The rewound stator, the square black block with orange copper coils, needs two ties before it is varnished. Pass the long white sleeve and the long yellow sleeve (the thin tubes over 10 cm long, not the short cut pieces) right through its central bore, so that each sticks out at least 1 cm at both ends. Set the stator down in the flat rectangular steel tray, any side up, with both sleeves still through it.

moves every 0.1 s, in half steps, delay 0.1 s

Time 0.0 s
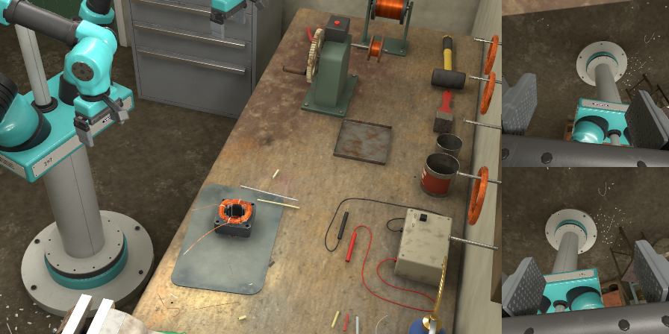C543 R414748549500600500444500417094 L488744659500600500444500417094

hold
R493498495 L499502494502504499500
R483496486 L497506481505510497500
R466492471 L495514462512522496500
R447488456 L493522440519534492500
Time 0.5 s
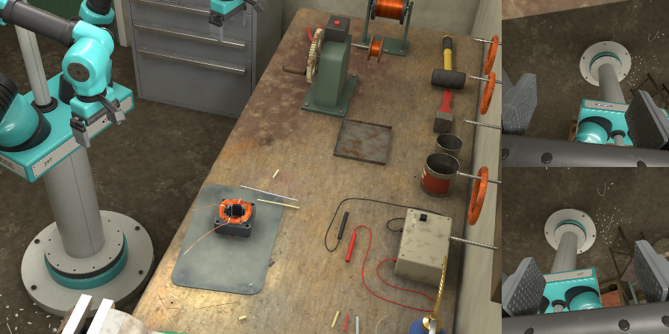C543 R411747547500600500444500417094 L488745656501600503439503421094

R432482446 L489526422524544489500
R431482444 L487528414526548488500
R443486454 L489532408528550489500
R463492470 L489530408528552489500
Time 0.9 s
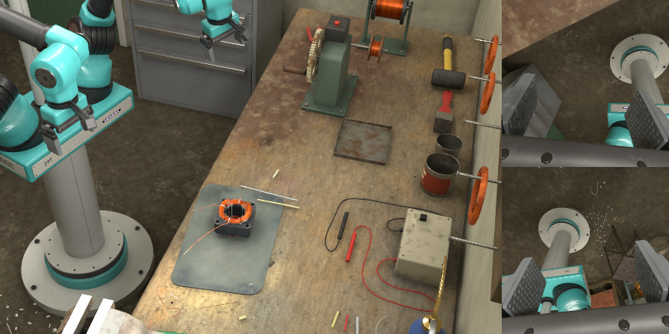C543 R397744536500600500444500417094 L486750639512598518418520447094

R479494482 L489532404527554487500
R492498493 L490530405527552487500
L491530405527552487500
L489530404527552487500
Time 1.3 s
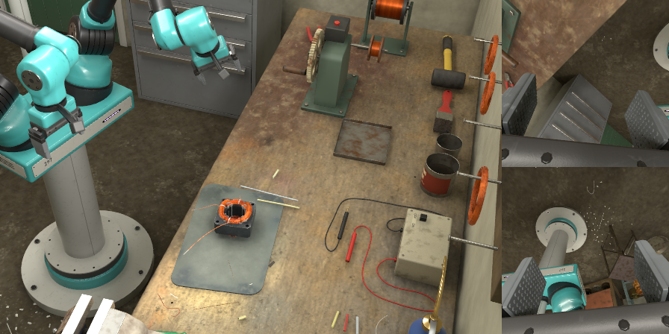C543 R393743533500600500444500417094 L483757618530590530407535488094

L489530404527552487500
L491530403527552487500
L491530403527552487500
L490530401528552489500
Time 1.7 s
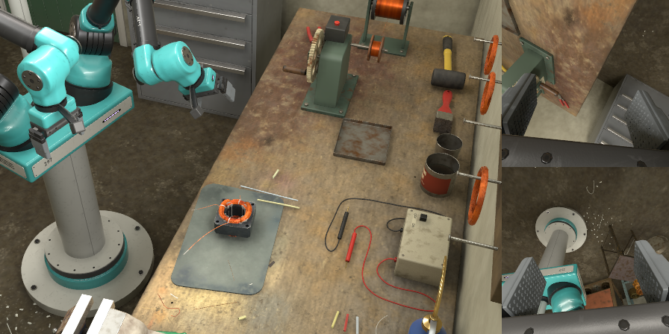C543 R393743533500600500444500417094 L481764597551580532415541533094

L491530403528552489500
L490528401527552487500
L489528399526552488500
L488530397526554488500
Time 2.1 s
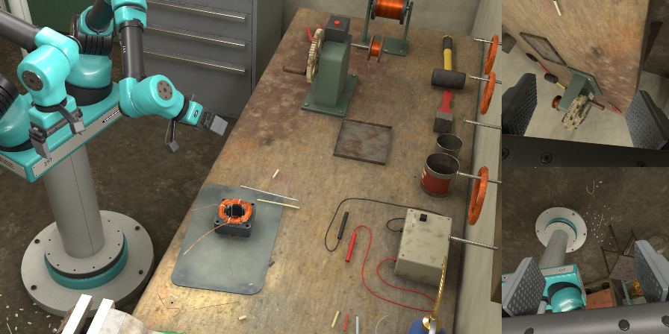C543 R393743533500600500444500417094 L479770576568569525438536570094

L490530398527554487500
L489530399527552487500
L488530397527552487500
L489528399526552488500
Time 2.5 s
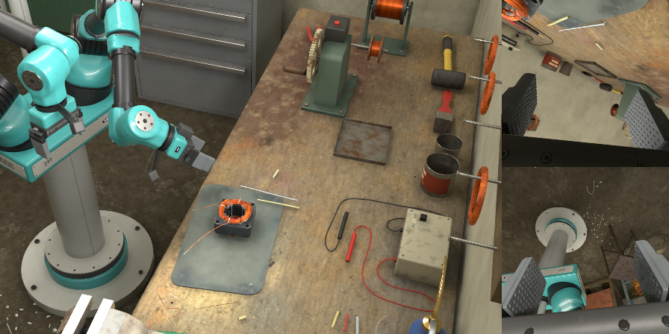C543 R393743533500600500444500417094 L476777553580559509474522594094

L491532403524550489500
L493534411522546490500
L499536430519536492500
L507536455511524494500
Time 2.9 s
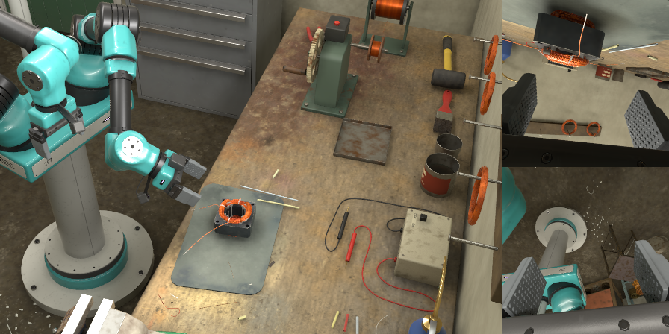C543 R393743533500600500444500417094 L473784533584552490510504599094

L512530475505514497500
L511524492
L508510498
L504506500
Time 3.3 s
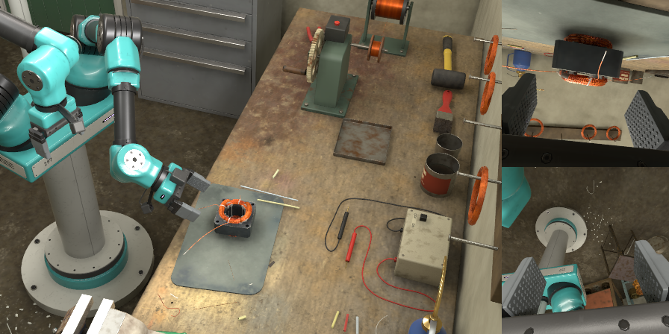C543 R393743533500600500444500417094 L475790529584551484518499598094

hold
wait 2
L503506501499500503500
L504514500501500506500
L509524500502500512500
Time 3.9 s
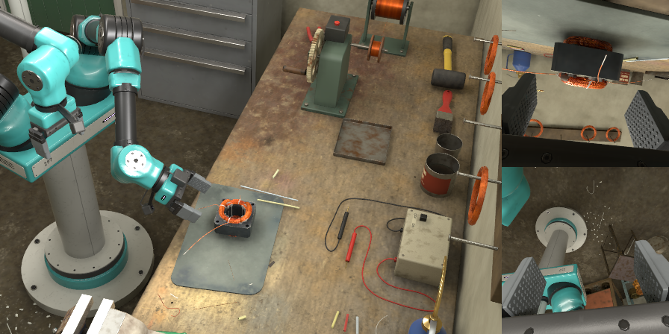C543 R393743533500600500444500417094 L475791528584552484518500598094

L511532499503500514500
L513536500503500514500
L515534499503500514500
L520526498501500511500
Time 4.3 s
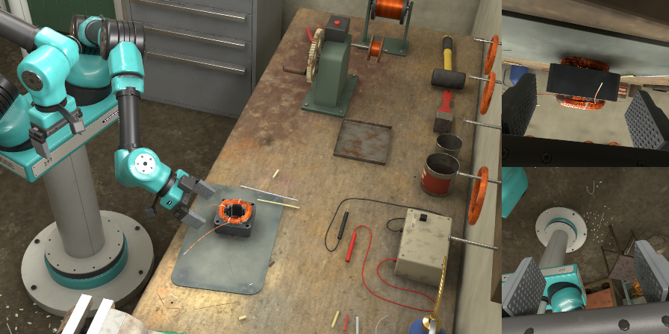C543 R393743533500600500444500417094 L478797528579560485518500598094

L522520495501500506500
L527512495
L529508495
L534504495
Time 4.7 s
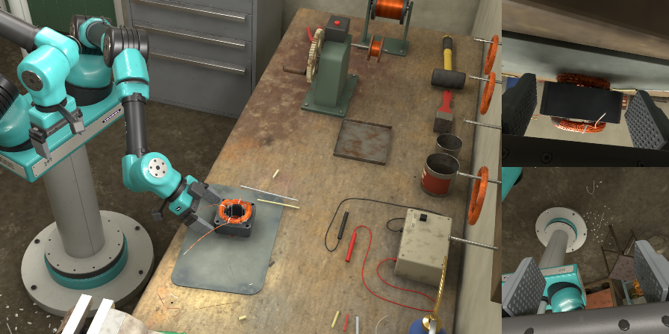C543 R393743533500600500444500417094 L482802527575564486518500598094

L535502493
L535502493
L533502494
L527500495
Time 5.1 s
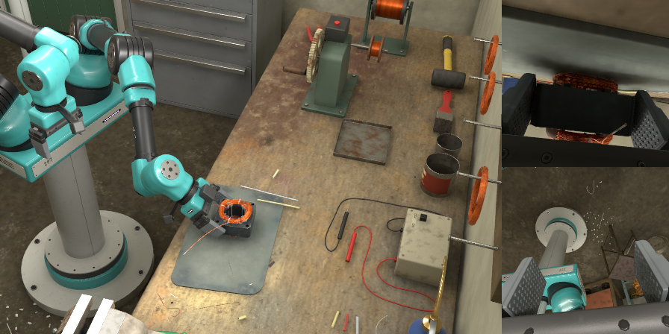C543 R393743533500600500444500417094 L490803526575565486518500598094

L517500498
hold
hold
L502500499500500500460
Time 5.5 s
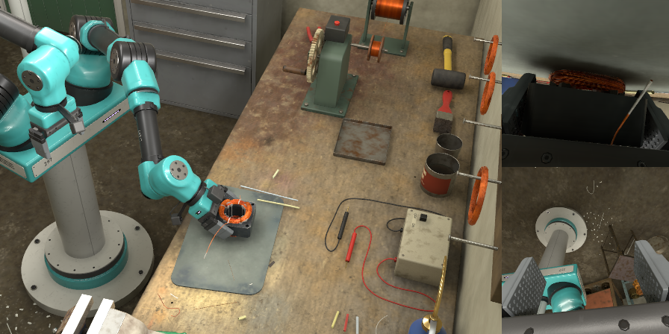C543 R393743533500600500444500417094 L494803526575564486518500598094

L502500499500500500460
L500500500498500501460
L500500500498500501490
L500500500500500500490
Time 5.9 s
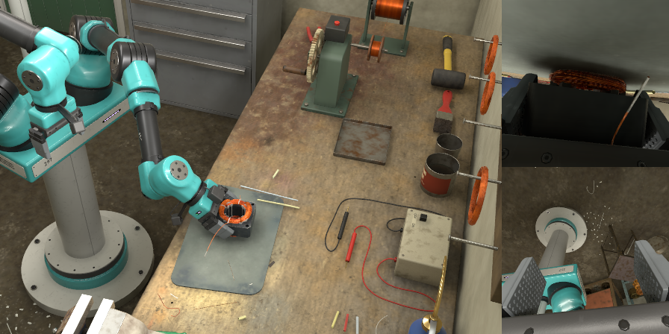C543 R393743533500600500444500417094 L494803525575564486518500598091

L500500500500500500490
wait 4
R513504502500498500460 L500492500
R528512505500498500460 L500480500
R552522508499496498460 L500458504499498503500
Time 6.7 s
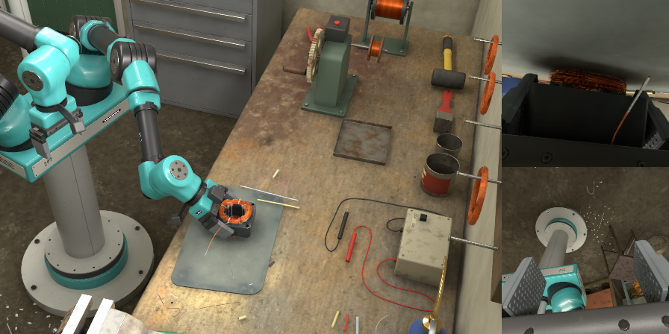C543 R394743533500600500445500417089 L494803525575564486518500598091

R570530512498492496460 L504436512496496505500
R587536514499492498500 L509426529492490514500
R593538516499492498500 L514424547488484525500
R598542517498490496500 L521424564484478534500
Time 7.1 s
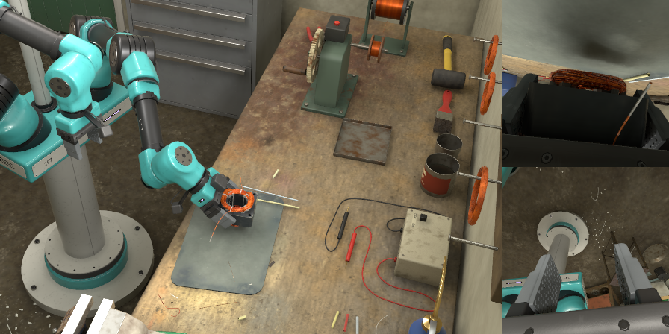C543 R409749535501600500448500414053 L495794529570570487514504599091

R595540517498490496500 L524432573481474540500
R598540517500490496500 L528440581479470545500
R595540517500492496500 L529442582480470547500
R597542516498492496500 L531450586479470550500
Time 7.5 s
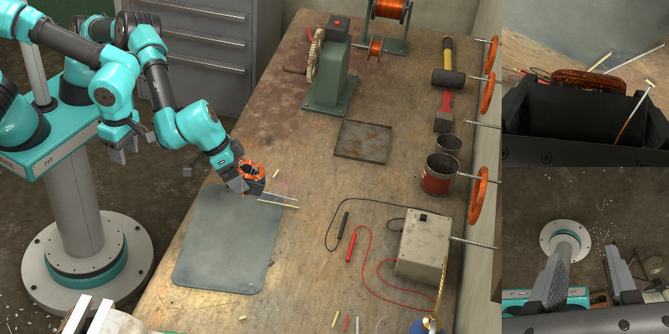C543 R430758539503600499455500411040 L500781544548587488492518598091

R597542516498490496500 L532458585478470548500
R594540515498490496500 L531466583480470547500
R598542517498490496500 L533472587479470550500
R598542517498490496500 L533482587478468551500
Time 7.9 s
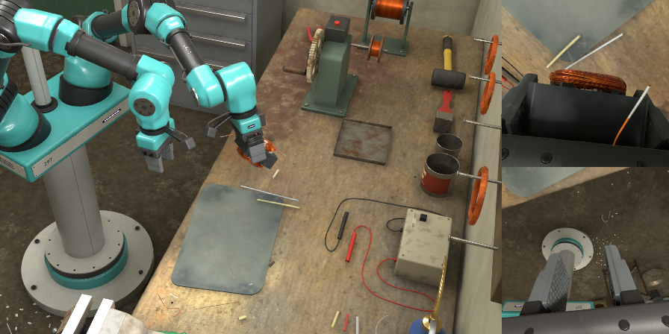C543 R451767542505600498461500408040 L506774561516597481462524589091

R597540516498492496500 L532490585479468550500
R597540516500492496500 L532498585479470550500
R595540517500490496500 L534504584479470550500
R596542514498490496500 L533510578480472547500
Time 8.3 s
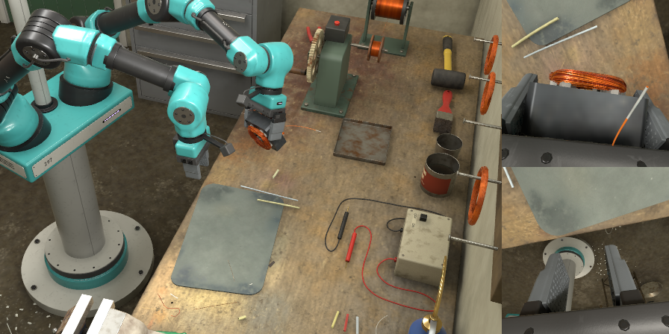C543 R473776546507600498468500405040 L513774580485592465435517574091

R594542515498492496500 L529512571482474542500
R590544515499492498500 L522508554488480532500
R577544513499492498500 L515504535493488520500
R557548508499494498500 L507498517497494511500
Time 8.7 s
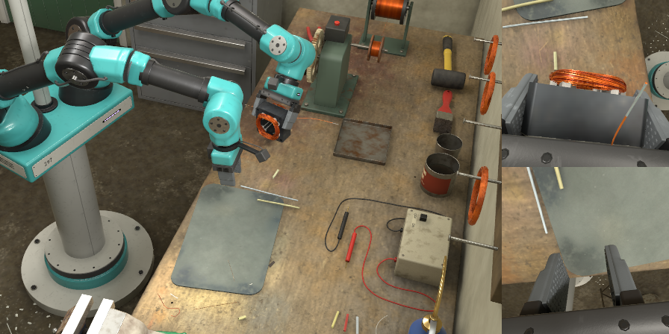C543 R494785549509600498474500403040 L519777594466579449419503558091

R535546506
R517536502499498498500 L501492502498500501500
R504522500
R499510498 L501492502
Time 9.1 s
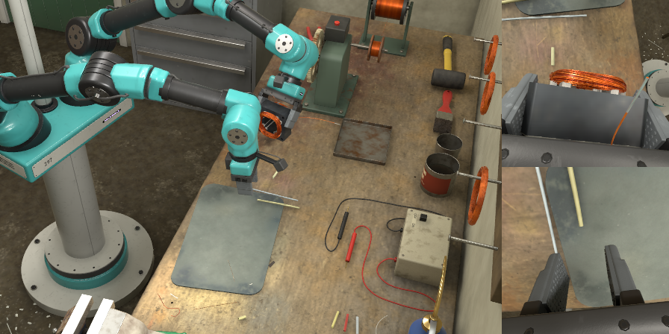C543 R502795550510600498477500403040 L520778596464577447418500557091

hold
hold
hold
hold
R511506499498502496481
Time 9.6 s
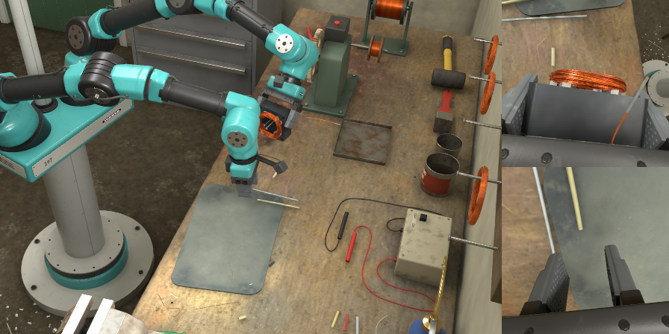C543 R502796550510599498478500403040 L520778596464577447417500556091

R525512496498502492500
R541522491499502489500
R546528489498502488500
R536532492497502490500
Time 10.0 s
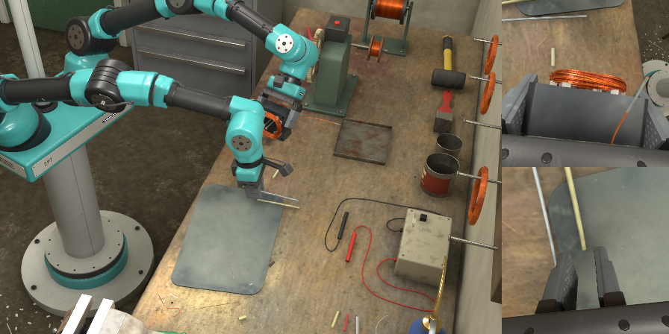C543 R509799549516599496476500403021 L520778596464577447417500556091

R520526496498502492500
R510520497
R502512499
hold
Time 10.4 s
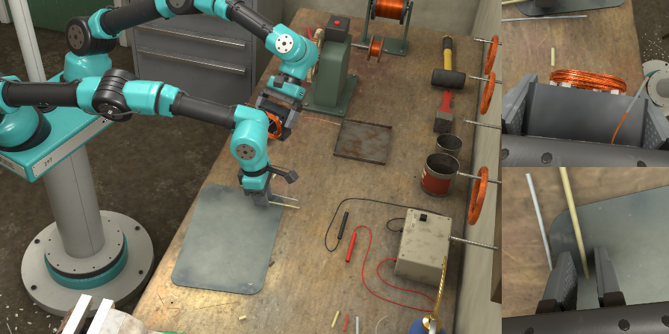C543 R513804548520598495475500403021 L520778596464577447417500557091

hold
R500506500500500500478
hold
R501506502
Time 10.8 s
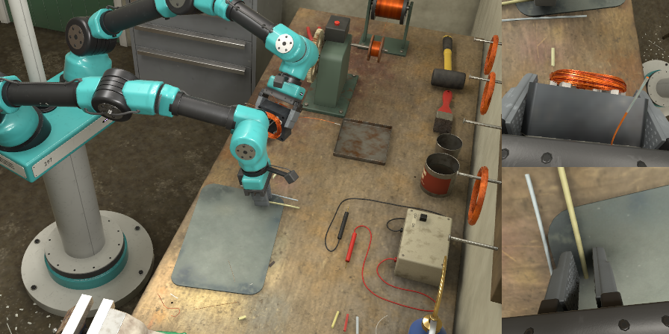C543 R513804547520598495475500403014 L520778596464577447418500557091

hold
hold
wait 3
R500496504
R496484505500498500500
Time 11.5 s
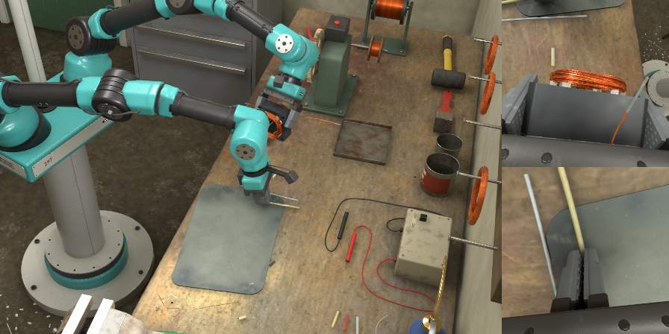C543 R513804547520598495475500403003 L520778596464577447417500556091

R490466507500492500500
R487456509502484499500
R484456516501470497500
R484462520501460497500
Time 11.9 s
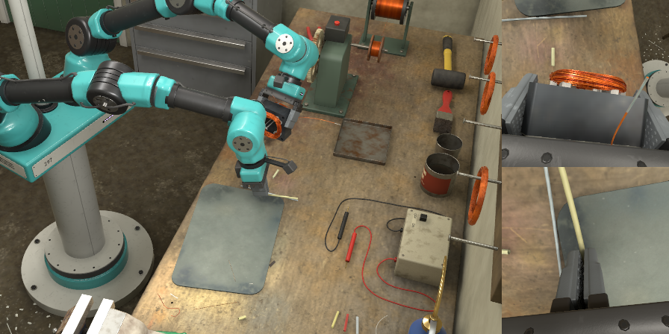C543 R511797549521598497484500401003 L520778596464577447418500557091

R483468523501456497500
R483472523501452497500
R484470525503450496500
R484472525503448496500
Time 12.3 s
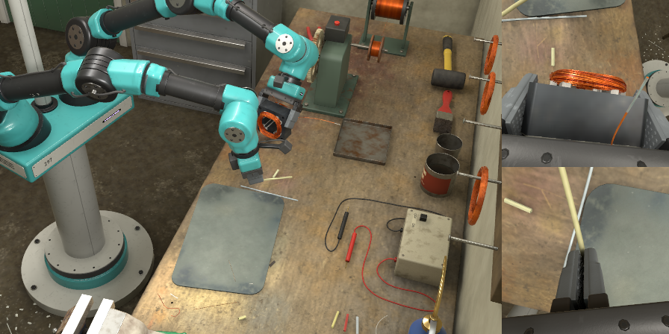C543 R507790554523597505519501402003 L520778596464577447417500557091

R483472523501450497500
R484472525501450497500
R484470525503450496500
R484472525503450496500
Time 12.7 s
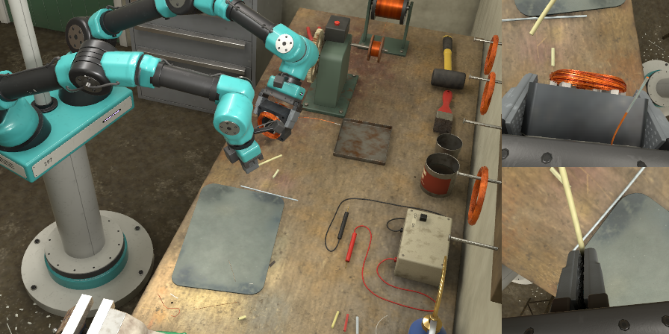C543 R504784560522596515554501416003 L520778596464577447417500557091

R483474523501454497500
R485476522501458497500
R490482515502468499500
R493490508502480499500
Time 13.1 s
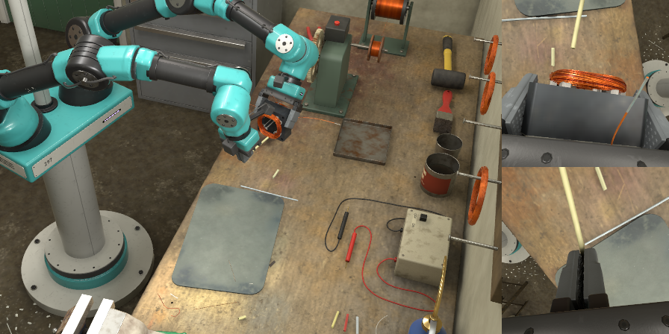C543 R500779564518596523579500439003 L520778596464577447417500557091

R496498505500492500500
R498498501
R500500500500500500500
hold
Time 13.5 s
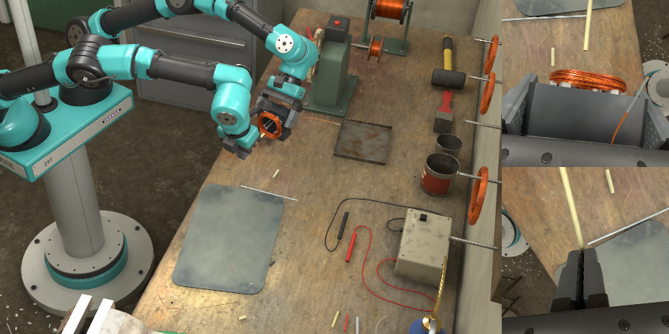C543 R500778565516596524582500443003 L520778596464577447417500556091

R501500502
R505500509
R512500518
R524498535
R534498550
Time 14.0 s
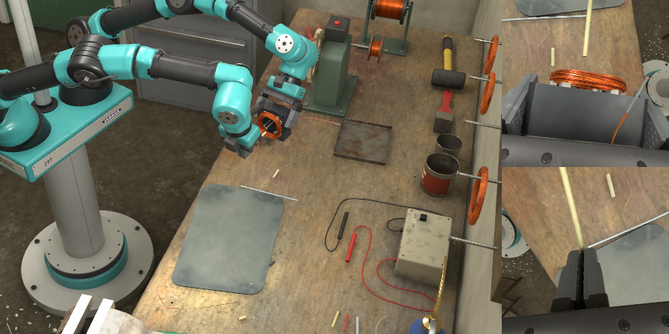C543 R501778567517596524582500443003 L520778596464577447417500556091

R539498559
R540502558
R538502552
R532506546
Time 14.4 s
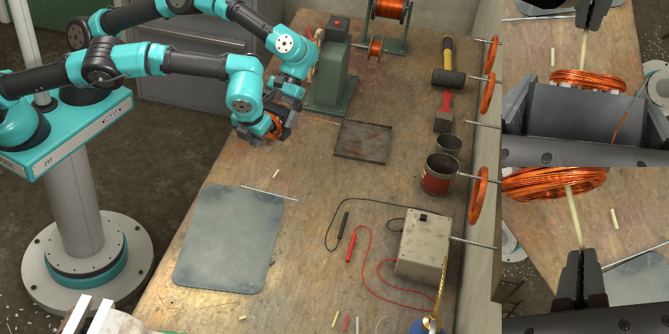C543 R509778579516596524582500443003 L520778596464577447417500557091

R526510536
R521514525
R513512516
R508508511
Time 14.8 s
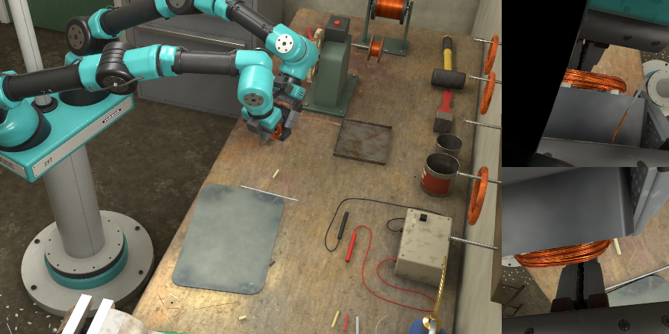C543 R515780587517596524582500443003 L520778596464577447417500556091

hold
R501502502500500500512
hold
hold
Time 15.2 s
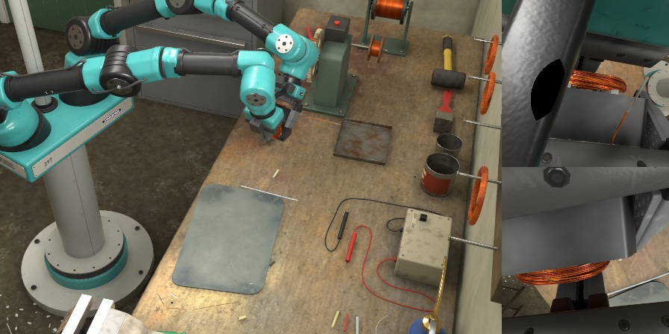C543 R516781588516596524582500443006 L520778596464577447417500556091

hold
hold
hold
R497500490
R490498481
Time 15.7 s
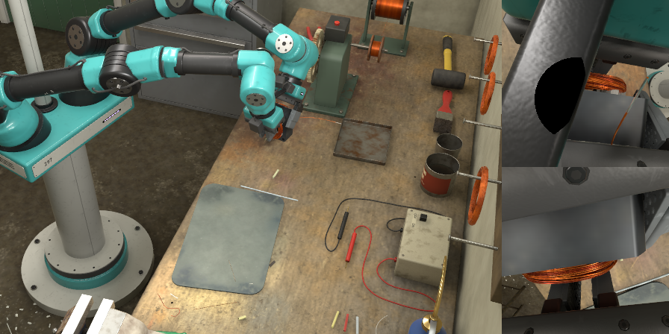C543 R516781588516596525583501444014 L520778595465577446417501555091

R479496461500504500500
R470494448498508501525
R467498452497518504500
R471506463497528506500
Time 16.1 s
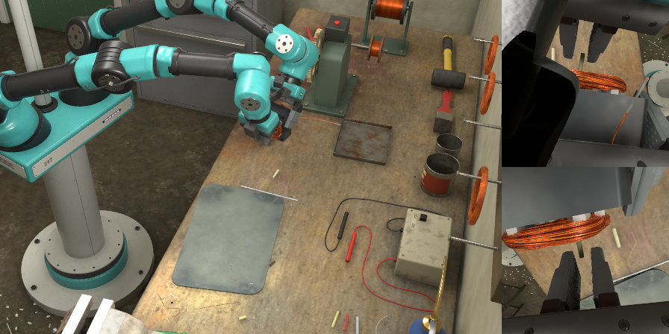C543 R512780582516596524581501442019 L520778596464577447417500556091

R475516470498538508500
R477520478497546511500
R478522480497550511500
R482524483497550511500
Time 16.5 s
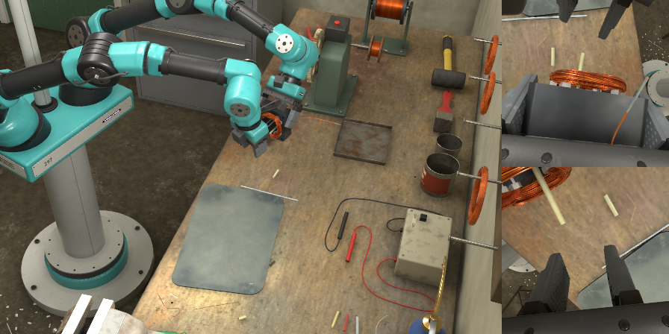C543 R506783575516597517562504422039 L520778596464577447417500557091

R479524482495550512500
R480524484495550512500
R480522484497550511500
R480524484497550511500
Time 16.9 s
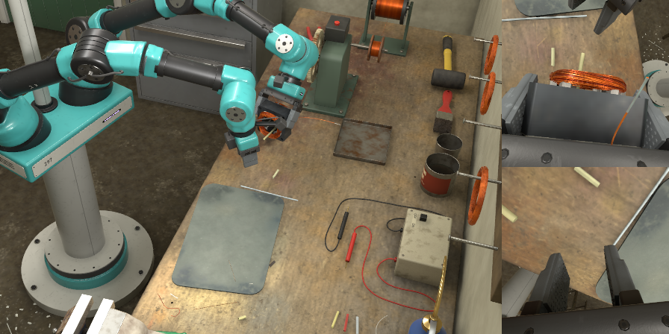C543 R501789571512599509528505404039 L520778596464577447417500557091

R479524482498550513500
R477524483498550513500
R480522484497546511500
R482520487496542509500
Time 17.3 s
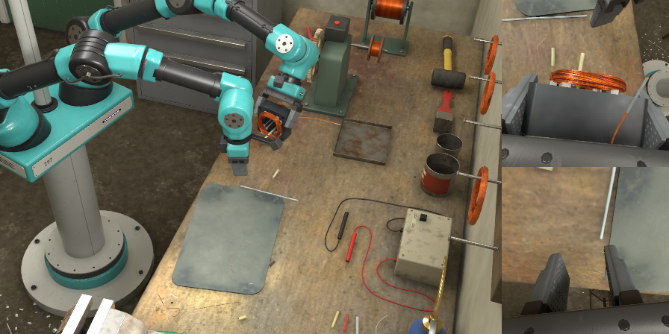C543 R497794567506600503489504401039 L520778596464577447417500556091

R486516492498532508500
R492508493498520505500
hold
hold
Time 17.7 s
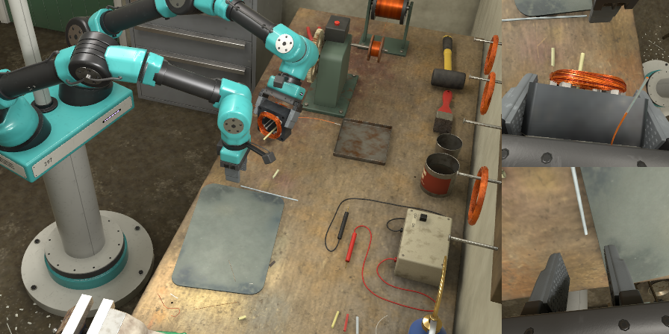C543 R494797565500600500466500406039 L520778596464577447417500556091

R498500501500500500500
hold
R500500500
R501500502500500500476
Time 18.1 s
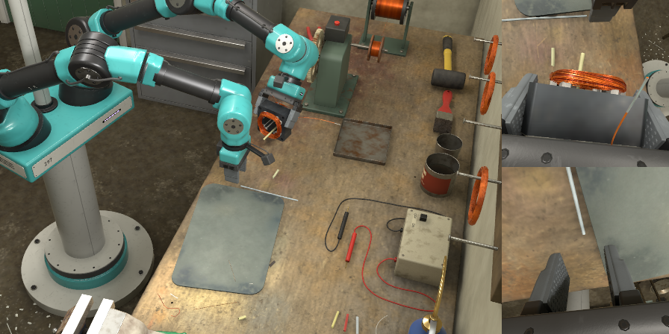C543 R494797565500600500465500406039 L520778596464577447417500556091

R497506504
R493514508500498500500
R491524512
R492530514500498500500
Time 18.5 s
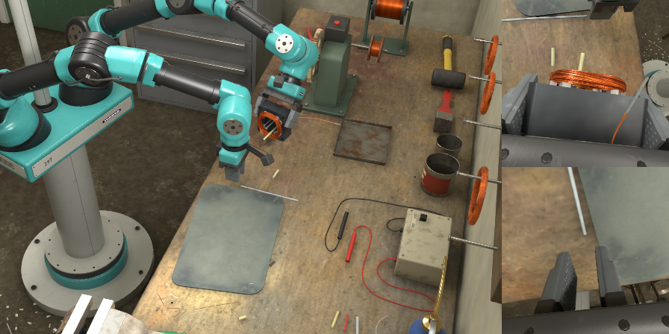C543 R493799566500600500465500406019 L520778596464577447417500557091

R491530509
R496524505
R498516501
R500510500
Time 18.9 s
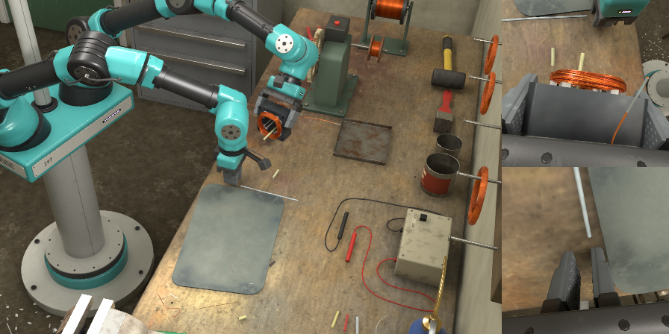C543 R492805568500600500466500406015 L520778596464577447417500557091

R499504494
R501502488
R508502486
R518502488
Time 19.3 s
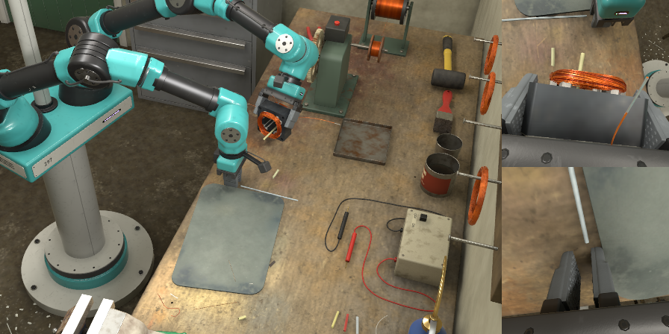C543 R492806567500600500466500406015 L520778596464577447417500556091

R522502490
R520502491
hold
R504502498500500500485
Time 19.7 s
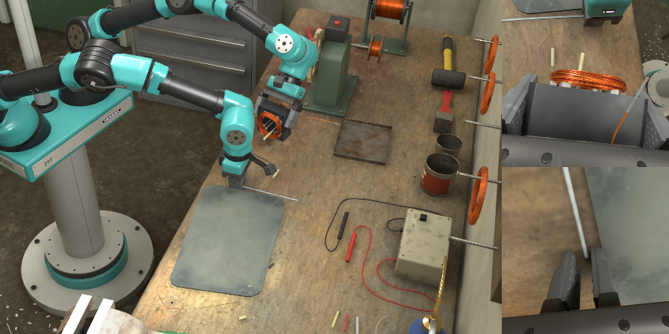C543 R496806565500600500466500406015 L520778596464577447417500557091

hold
hold
hold
hold
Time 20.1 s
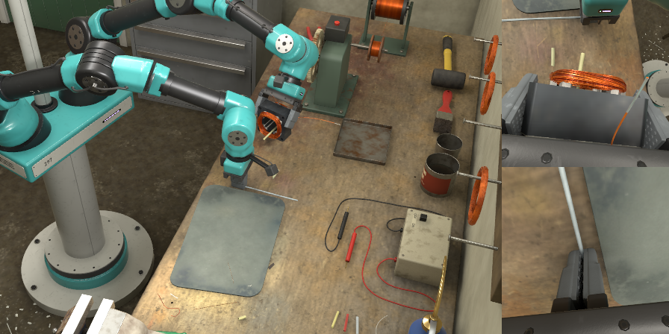C543 R496806564500600500466500406001 L520778596464577447417500557091

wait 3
R500492500
R500482500500498500500
R499468498499492498500
R497460495501484497500
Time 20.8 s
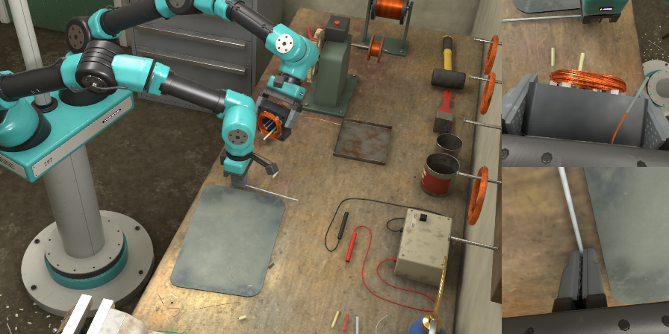C543 R496805564499600500466500406001 L520778596464577447417500556091

R495458491501474497500
R493464488501464497500
R492470486501458497500
R490474482501454497500
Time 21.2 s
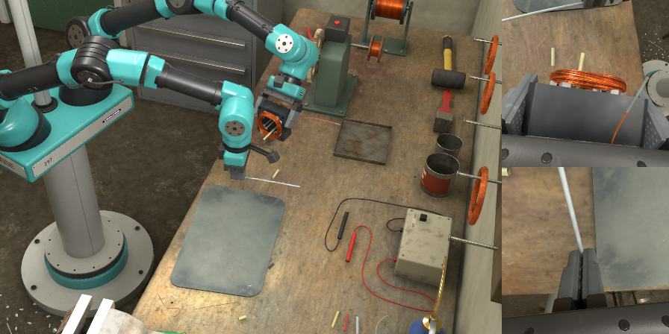C543 R495796562501600501485501401001 L520778596464577447417500557091

R490474482500452496500
R490474482502452495500
R491474484503454496500
R490474482501454497500
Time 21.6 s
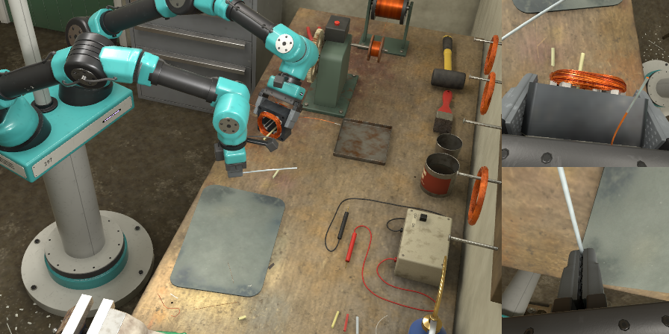C543 R493791559504600502520502402001 L520778596464577447417500556091

R491476484501452497500
R491474484500452496500
R490476485500452496500
R490476485501454497500
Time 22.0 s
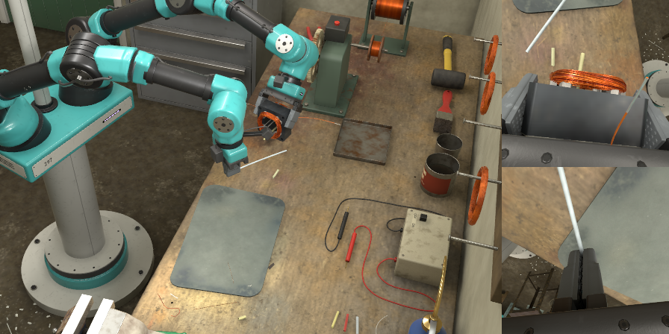C543 R491785555505600505554501416001 L520778596464577447417500556091

R491478484501458497500
R492480486501464497500
R494484489501472497500
R495490496502482499500
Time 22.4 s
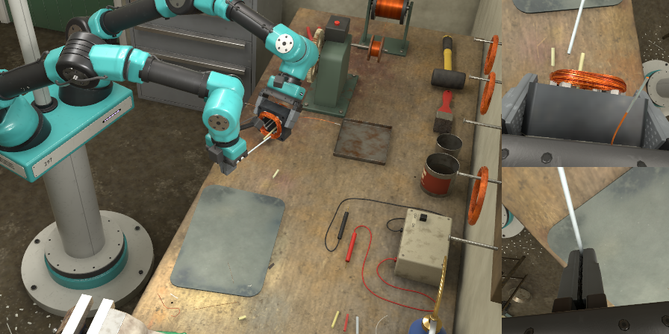C543 R489780552506600507577500437001 L520778596464577447417500556091

hold
hold
hold
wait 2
R507500508
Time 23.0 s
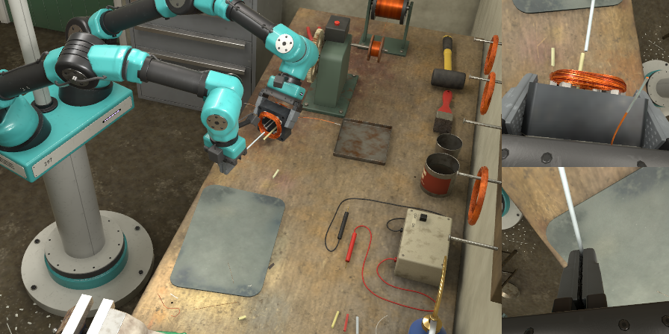C543 R489779551506599509582500443001 L520778596464577447417500556091

R515500519
R524500535
R530500547
R538500557
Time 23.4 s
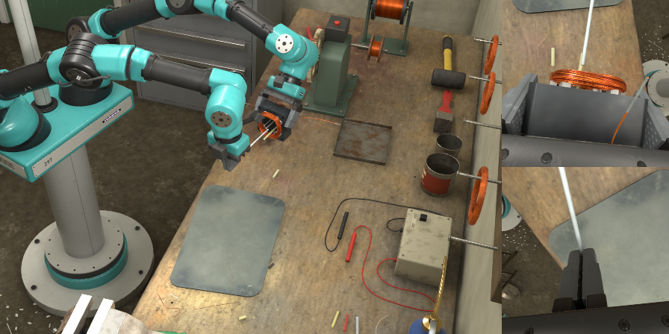C543 R492779555506599509582500443001 L520778596464577447417500556091

R540500560
R540500558
R540500558
R536504553
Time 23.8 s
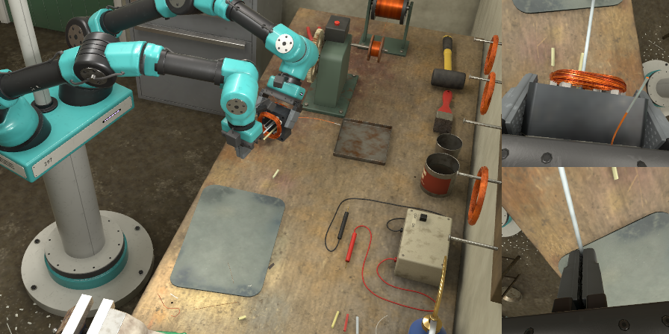C543 R500779568506599509582500443001 L520778596464577447417500557091

R530506547
R522510536
R515512528
R510510518
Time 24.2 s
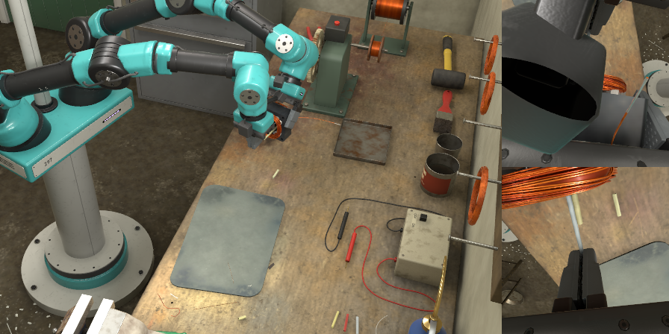C543 R507780578506599508582500443001 L520778596464577447417500556091

R507506512
R503502505
R501502502500498500517
hold
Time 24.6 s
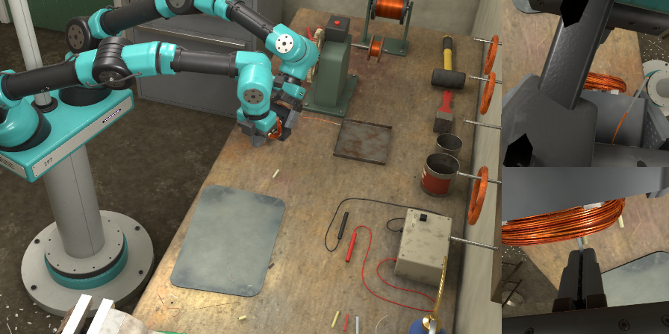C543 R509782581506599509582500443001 L520778596464577447417500556091

hold
hold
hold
hold
R493496492
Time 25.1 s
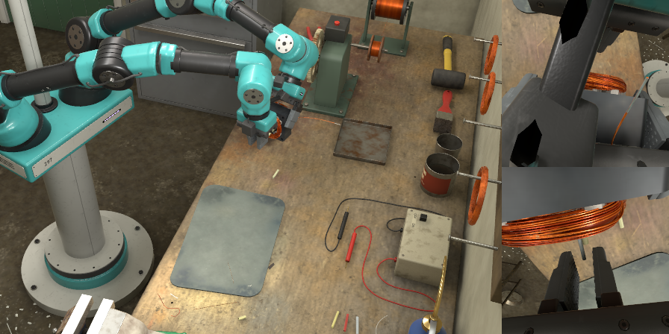C543 R509782581505599509583500444018 L520778596464577447417500556091

R485492481500500500540
R476484463499500498540
R466478450500500500540
R456466435500502500540 L506492503500496500500
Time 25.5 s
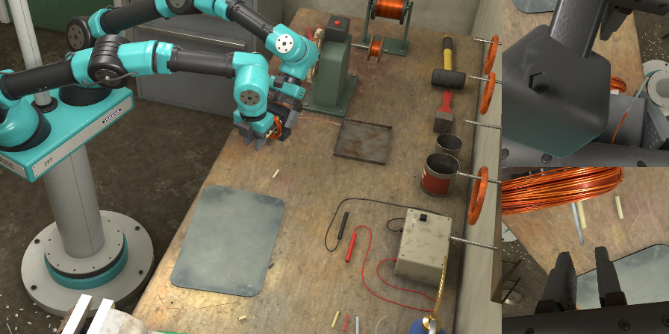C543 R506780577506599508583500444027 L520778596464577447417500557091

R451460431500500500540 L512492505500490500500
R450454429500500500540 L522490506500484500500
R457458437500500500540 L529490507500476500500
R468468454 L539488509500468500500
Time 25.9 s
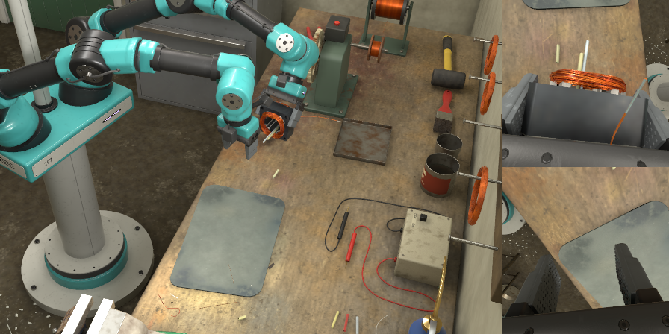C543 R496772562506599509583500444063 L522778596467577445414500551091

R479478470 L547486511500462500500
R491492487 L552490513500458500500
L552492513498456501500
L552492513498458501500
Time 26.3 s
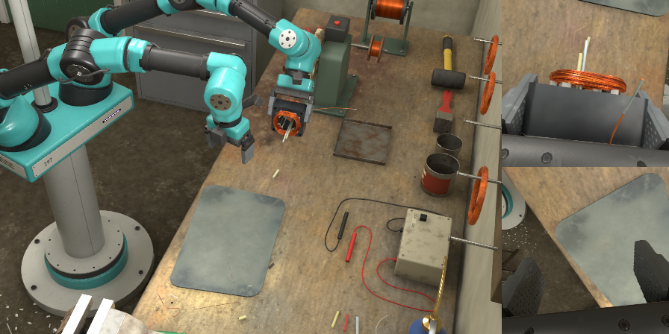C543 R491767555506599509583500444094 L532777598484577438403500525091

L553490514499458498500
L553492514499456498500
L553492514500456500500
L553494514500456500500
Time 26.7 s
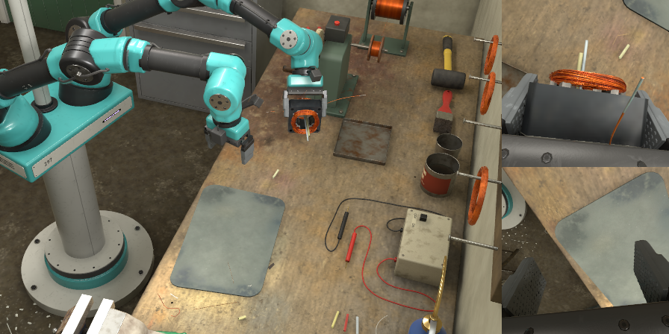C543 R491767555506599508583500444094 L544778600504577436400500493091

L552496515500456500500
L552496515499456498500
L553498514499456498500
L551498514500456500500
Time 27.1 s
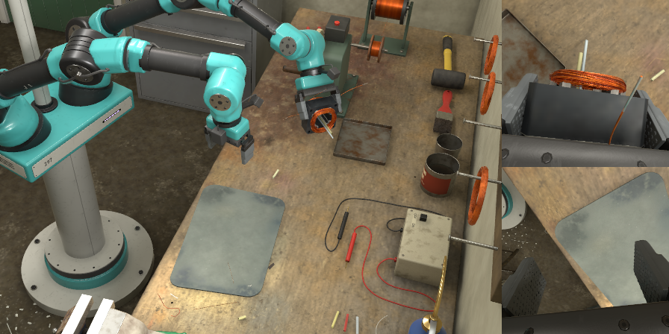C543 R491767555506599508583500444094 L556779603525577441408500460091

L552500515500456500500
L550500516499458498500
L552500517499456498500
L552502515499456498500
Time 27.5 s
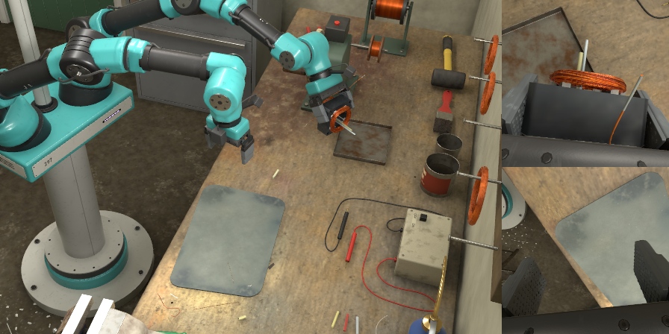C543 R491767555506599508583500443094 L567781606542577452425500433091

L550504516499456498500
L550504516501456497500
L547504515501460497500
L539502513499466498500
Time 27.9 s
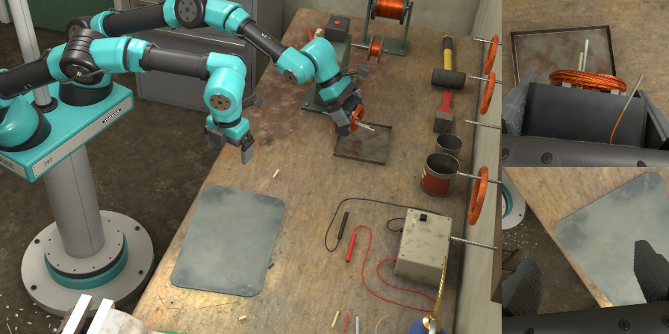C543 R491767555506599508583500444094 L578783610556577469452500413091

L533500511499470498500
L522496506499480498500
L513494502500488500500
hold
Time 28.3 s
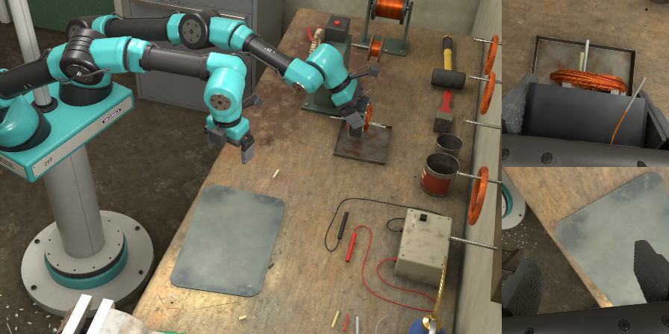C543 R491767555506599508583500443094 L585786612561577481471500404091

hold
hold
hold
hold
hold
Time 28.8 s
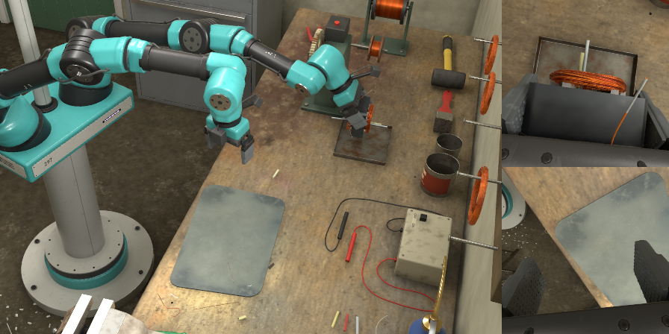C543 R491767555506599508583500443094 L586786612561577483473500404091

hold
L500490500
hold
hold
hold
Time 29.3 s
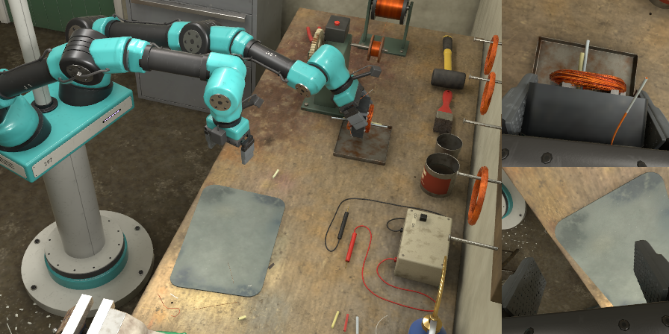C543 R491767555506599508583500444094 L586786612561577483473500404091

L498496501
L498504501
L498516501
L497524499499500498500
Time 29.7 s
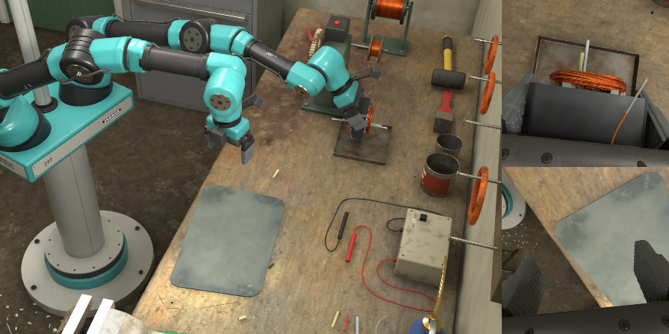C543 R491767555506599508583500444094 L586788612561577483473500404091

L497524499
L498518501
L498510501
L498506501
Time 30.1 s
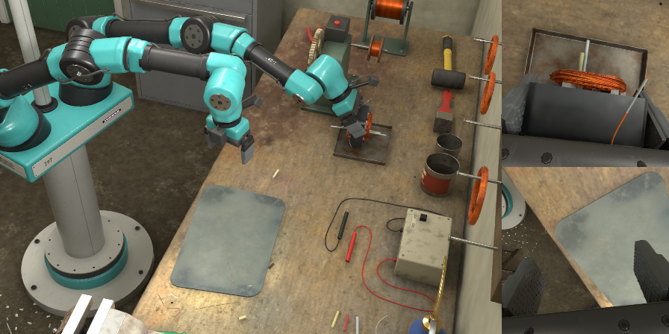C543 R491767555506599508583500443094 L586794612562577483473500404091

L498502501
hold
L498498501
L501504502500500500510
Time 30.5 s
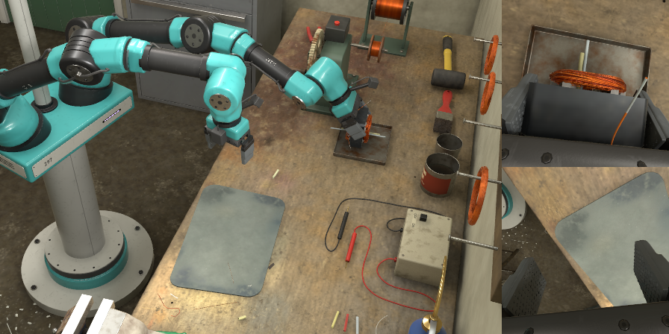C543 R491767555506599508583500443094 L586795612562577483473500404091

hold
hold
hold
hold
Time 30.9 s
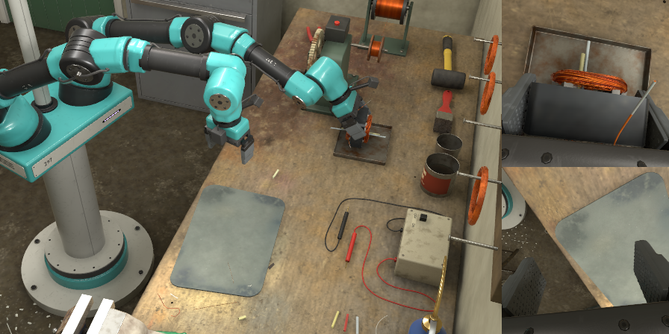C543 R491767555506599508583500444094 L586795612562576483473500404094

hold
hold
hold
hold
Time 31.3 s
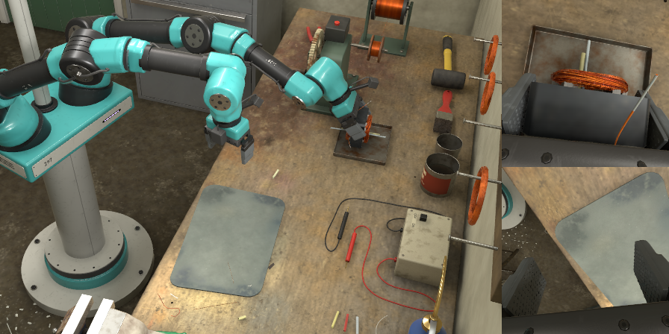C543 R491767555506599508583500444094 L586796612562577483473500404094

hold
L499504498
hold
hold
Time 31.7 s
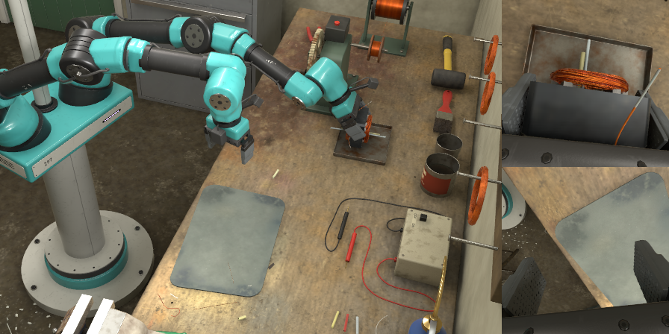C543 R491767555506599508583500444094 L586796612562577483473500404094

hold
L497498499
L492492502
L484482504
L478472505
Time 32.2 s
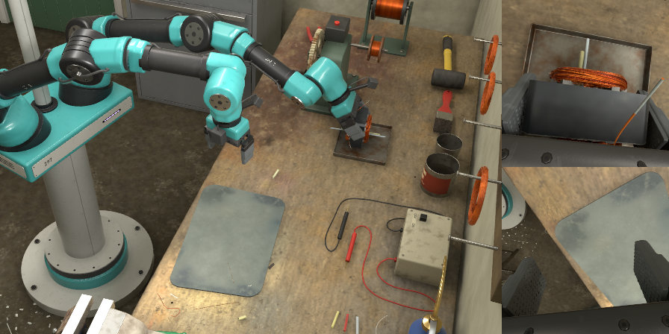C543 R491767555506599508582500443094 L585795612562577483473500404094

L473462508
L471452509
L473438508
L476428506
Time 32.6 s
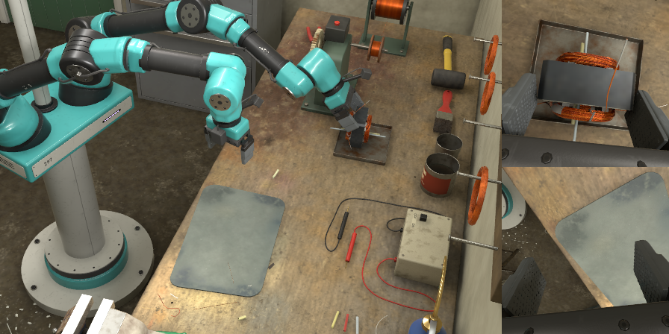C543 R491767555506599508583500444094 L580788614562576483473500404094

L480426504
L482426505
L488442504
L494464501
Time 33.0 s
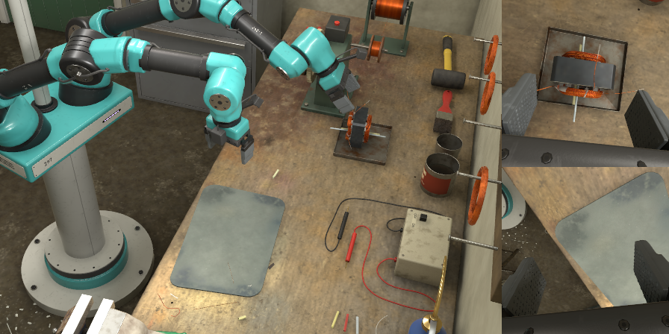C543 R491767555506599508583500444094 L575772615562576483473500404094

L498486501
hold
hold
hold
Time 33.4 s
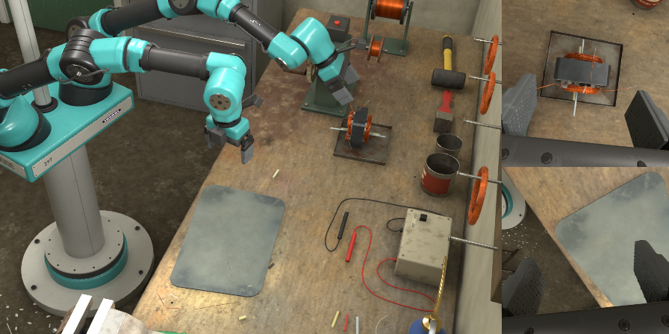C543 R491767555506599508583500444094 L575767615562577483473500404094

hold
hold
hold
hold
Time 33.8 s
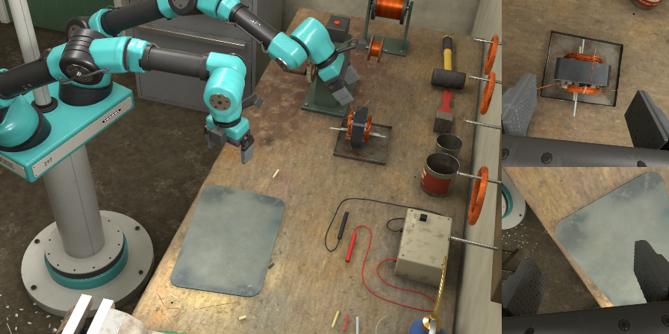C543 R491767555506599508583500444094 L575767615562577483473500404094

hold
hold
hold
hold
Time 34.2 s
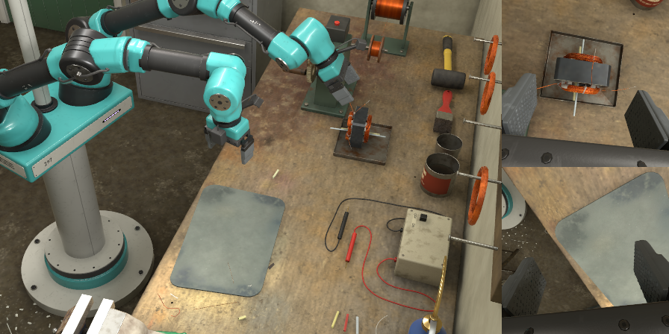C543 R491767555506599508583500444094 L575767615562577483473500404094

done
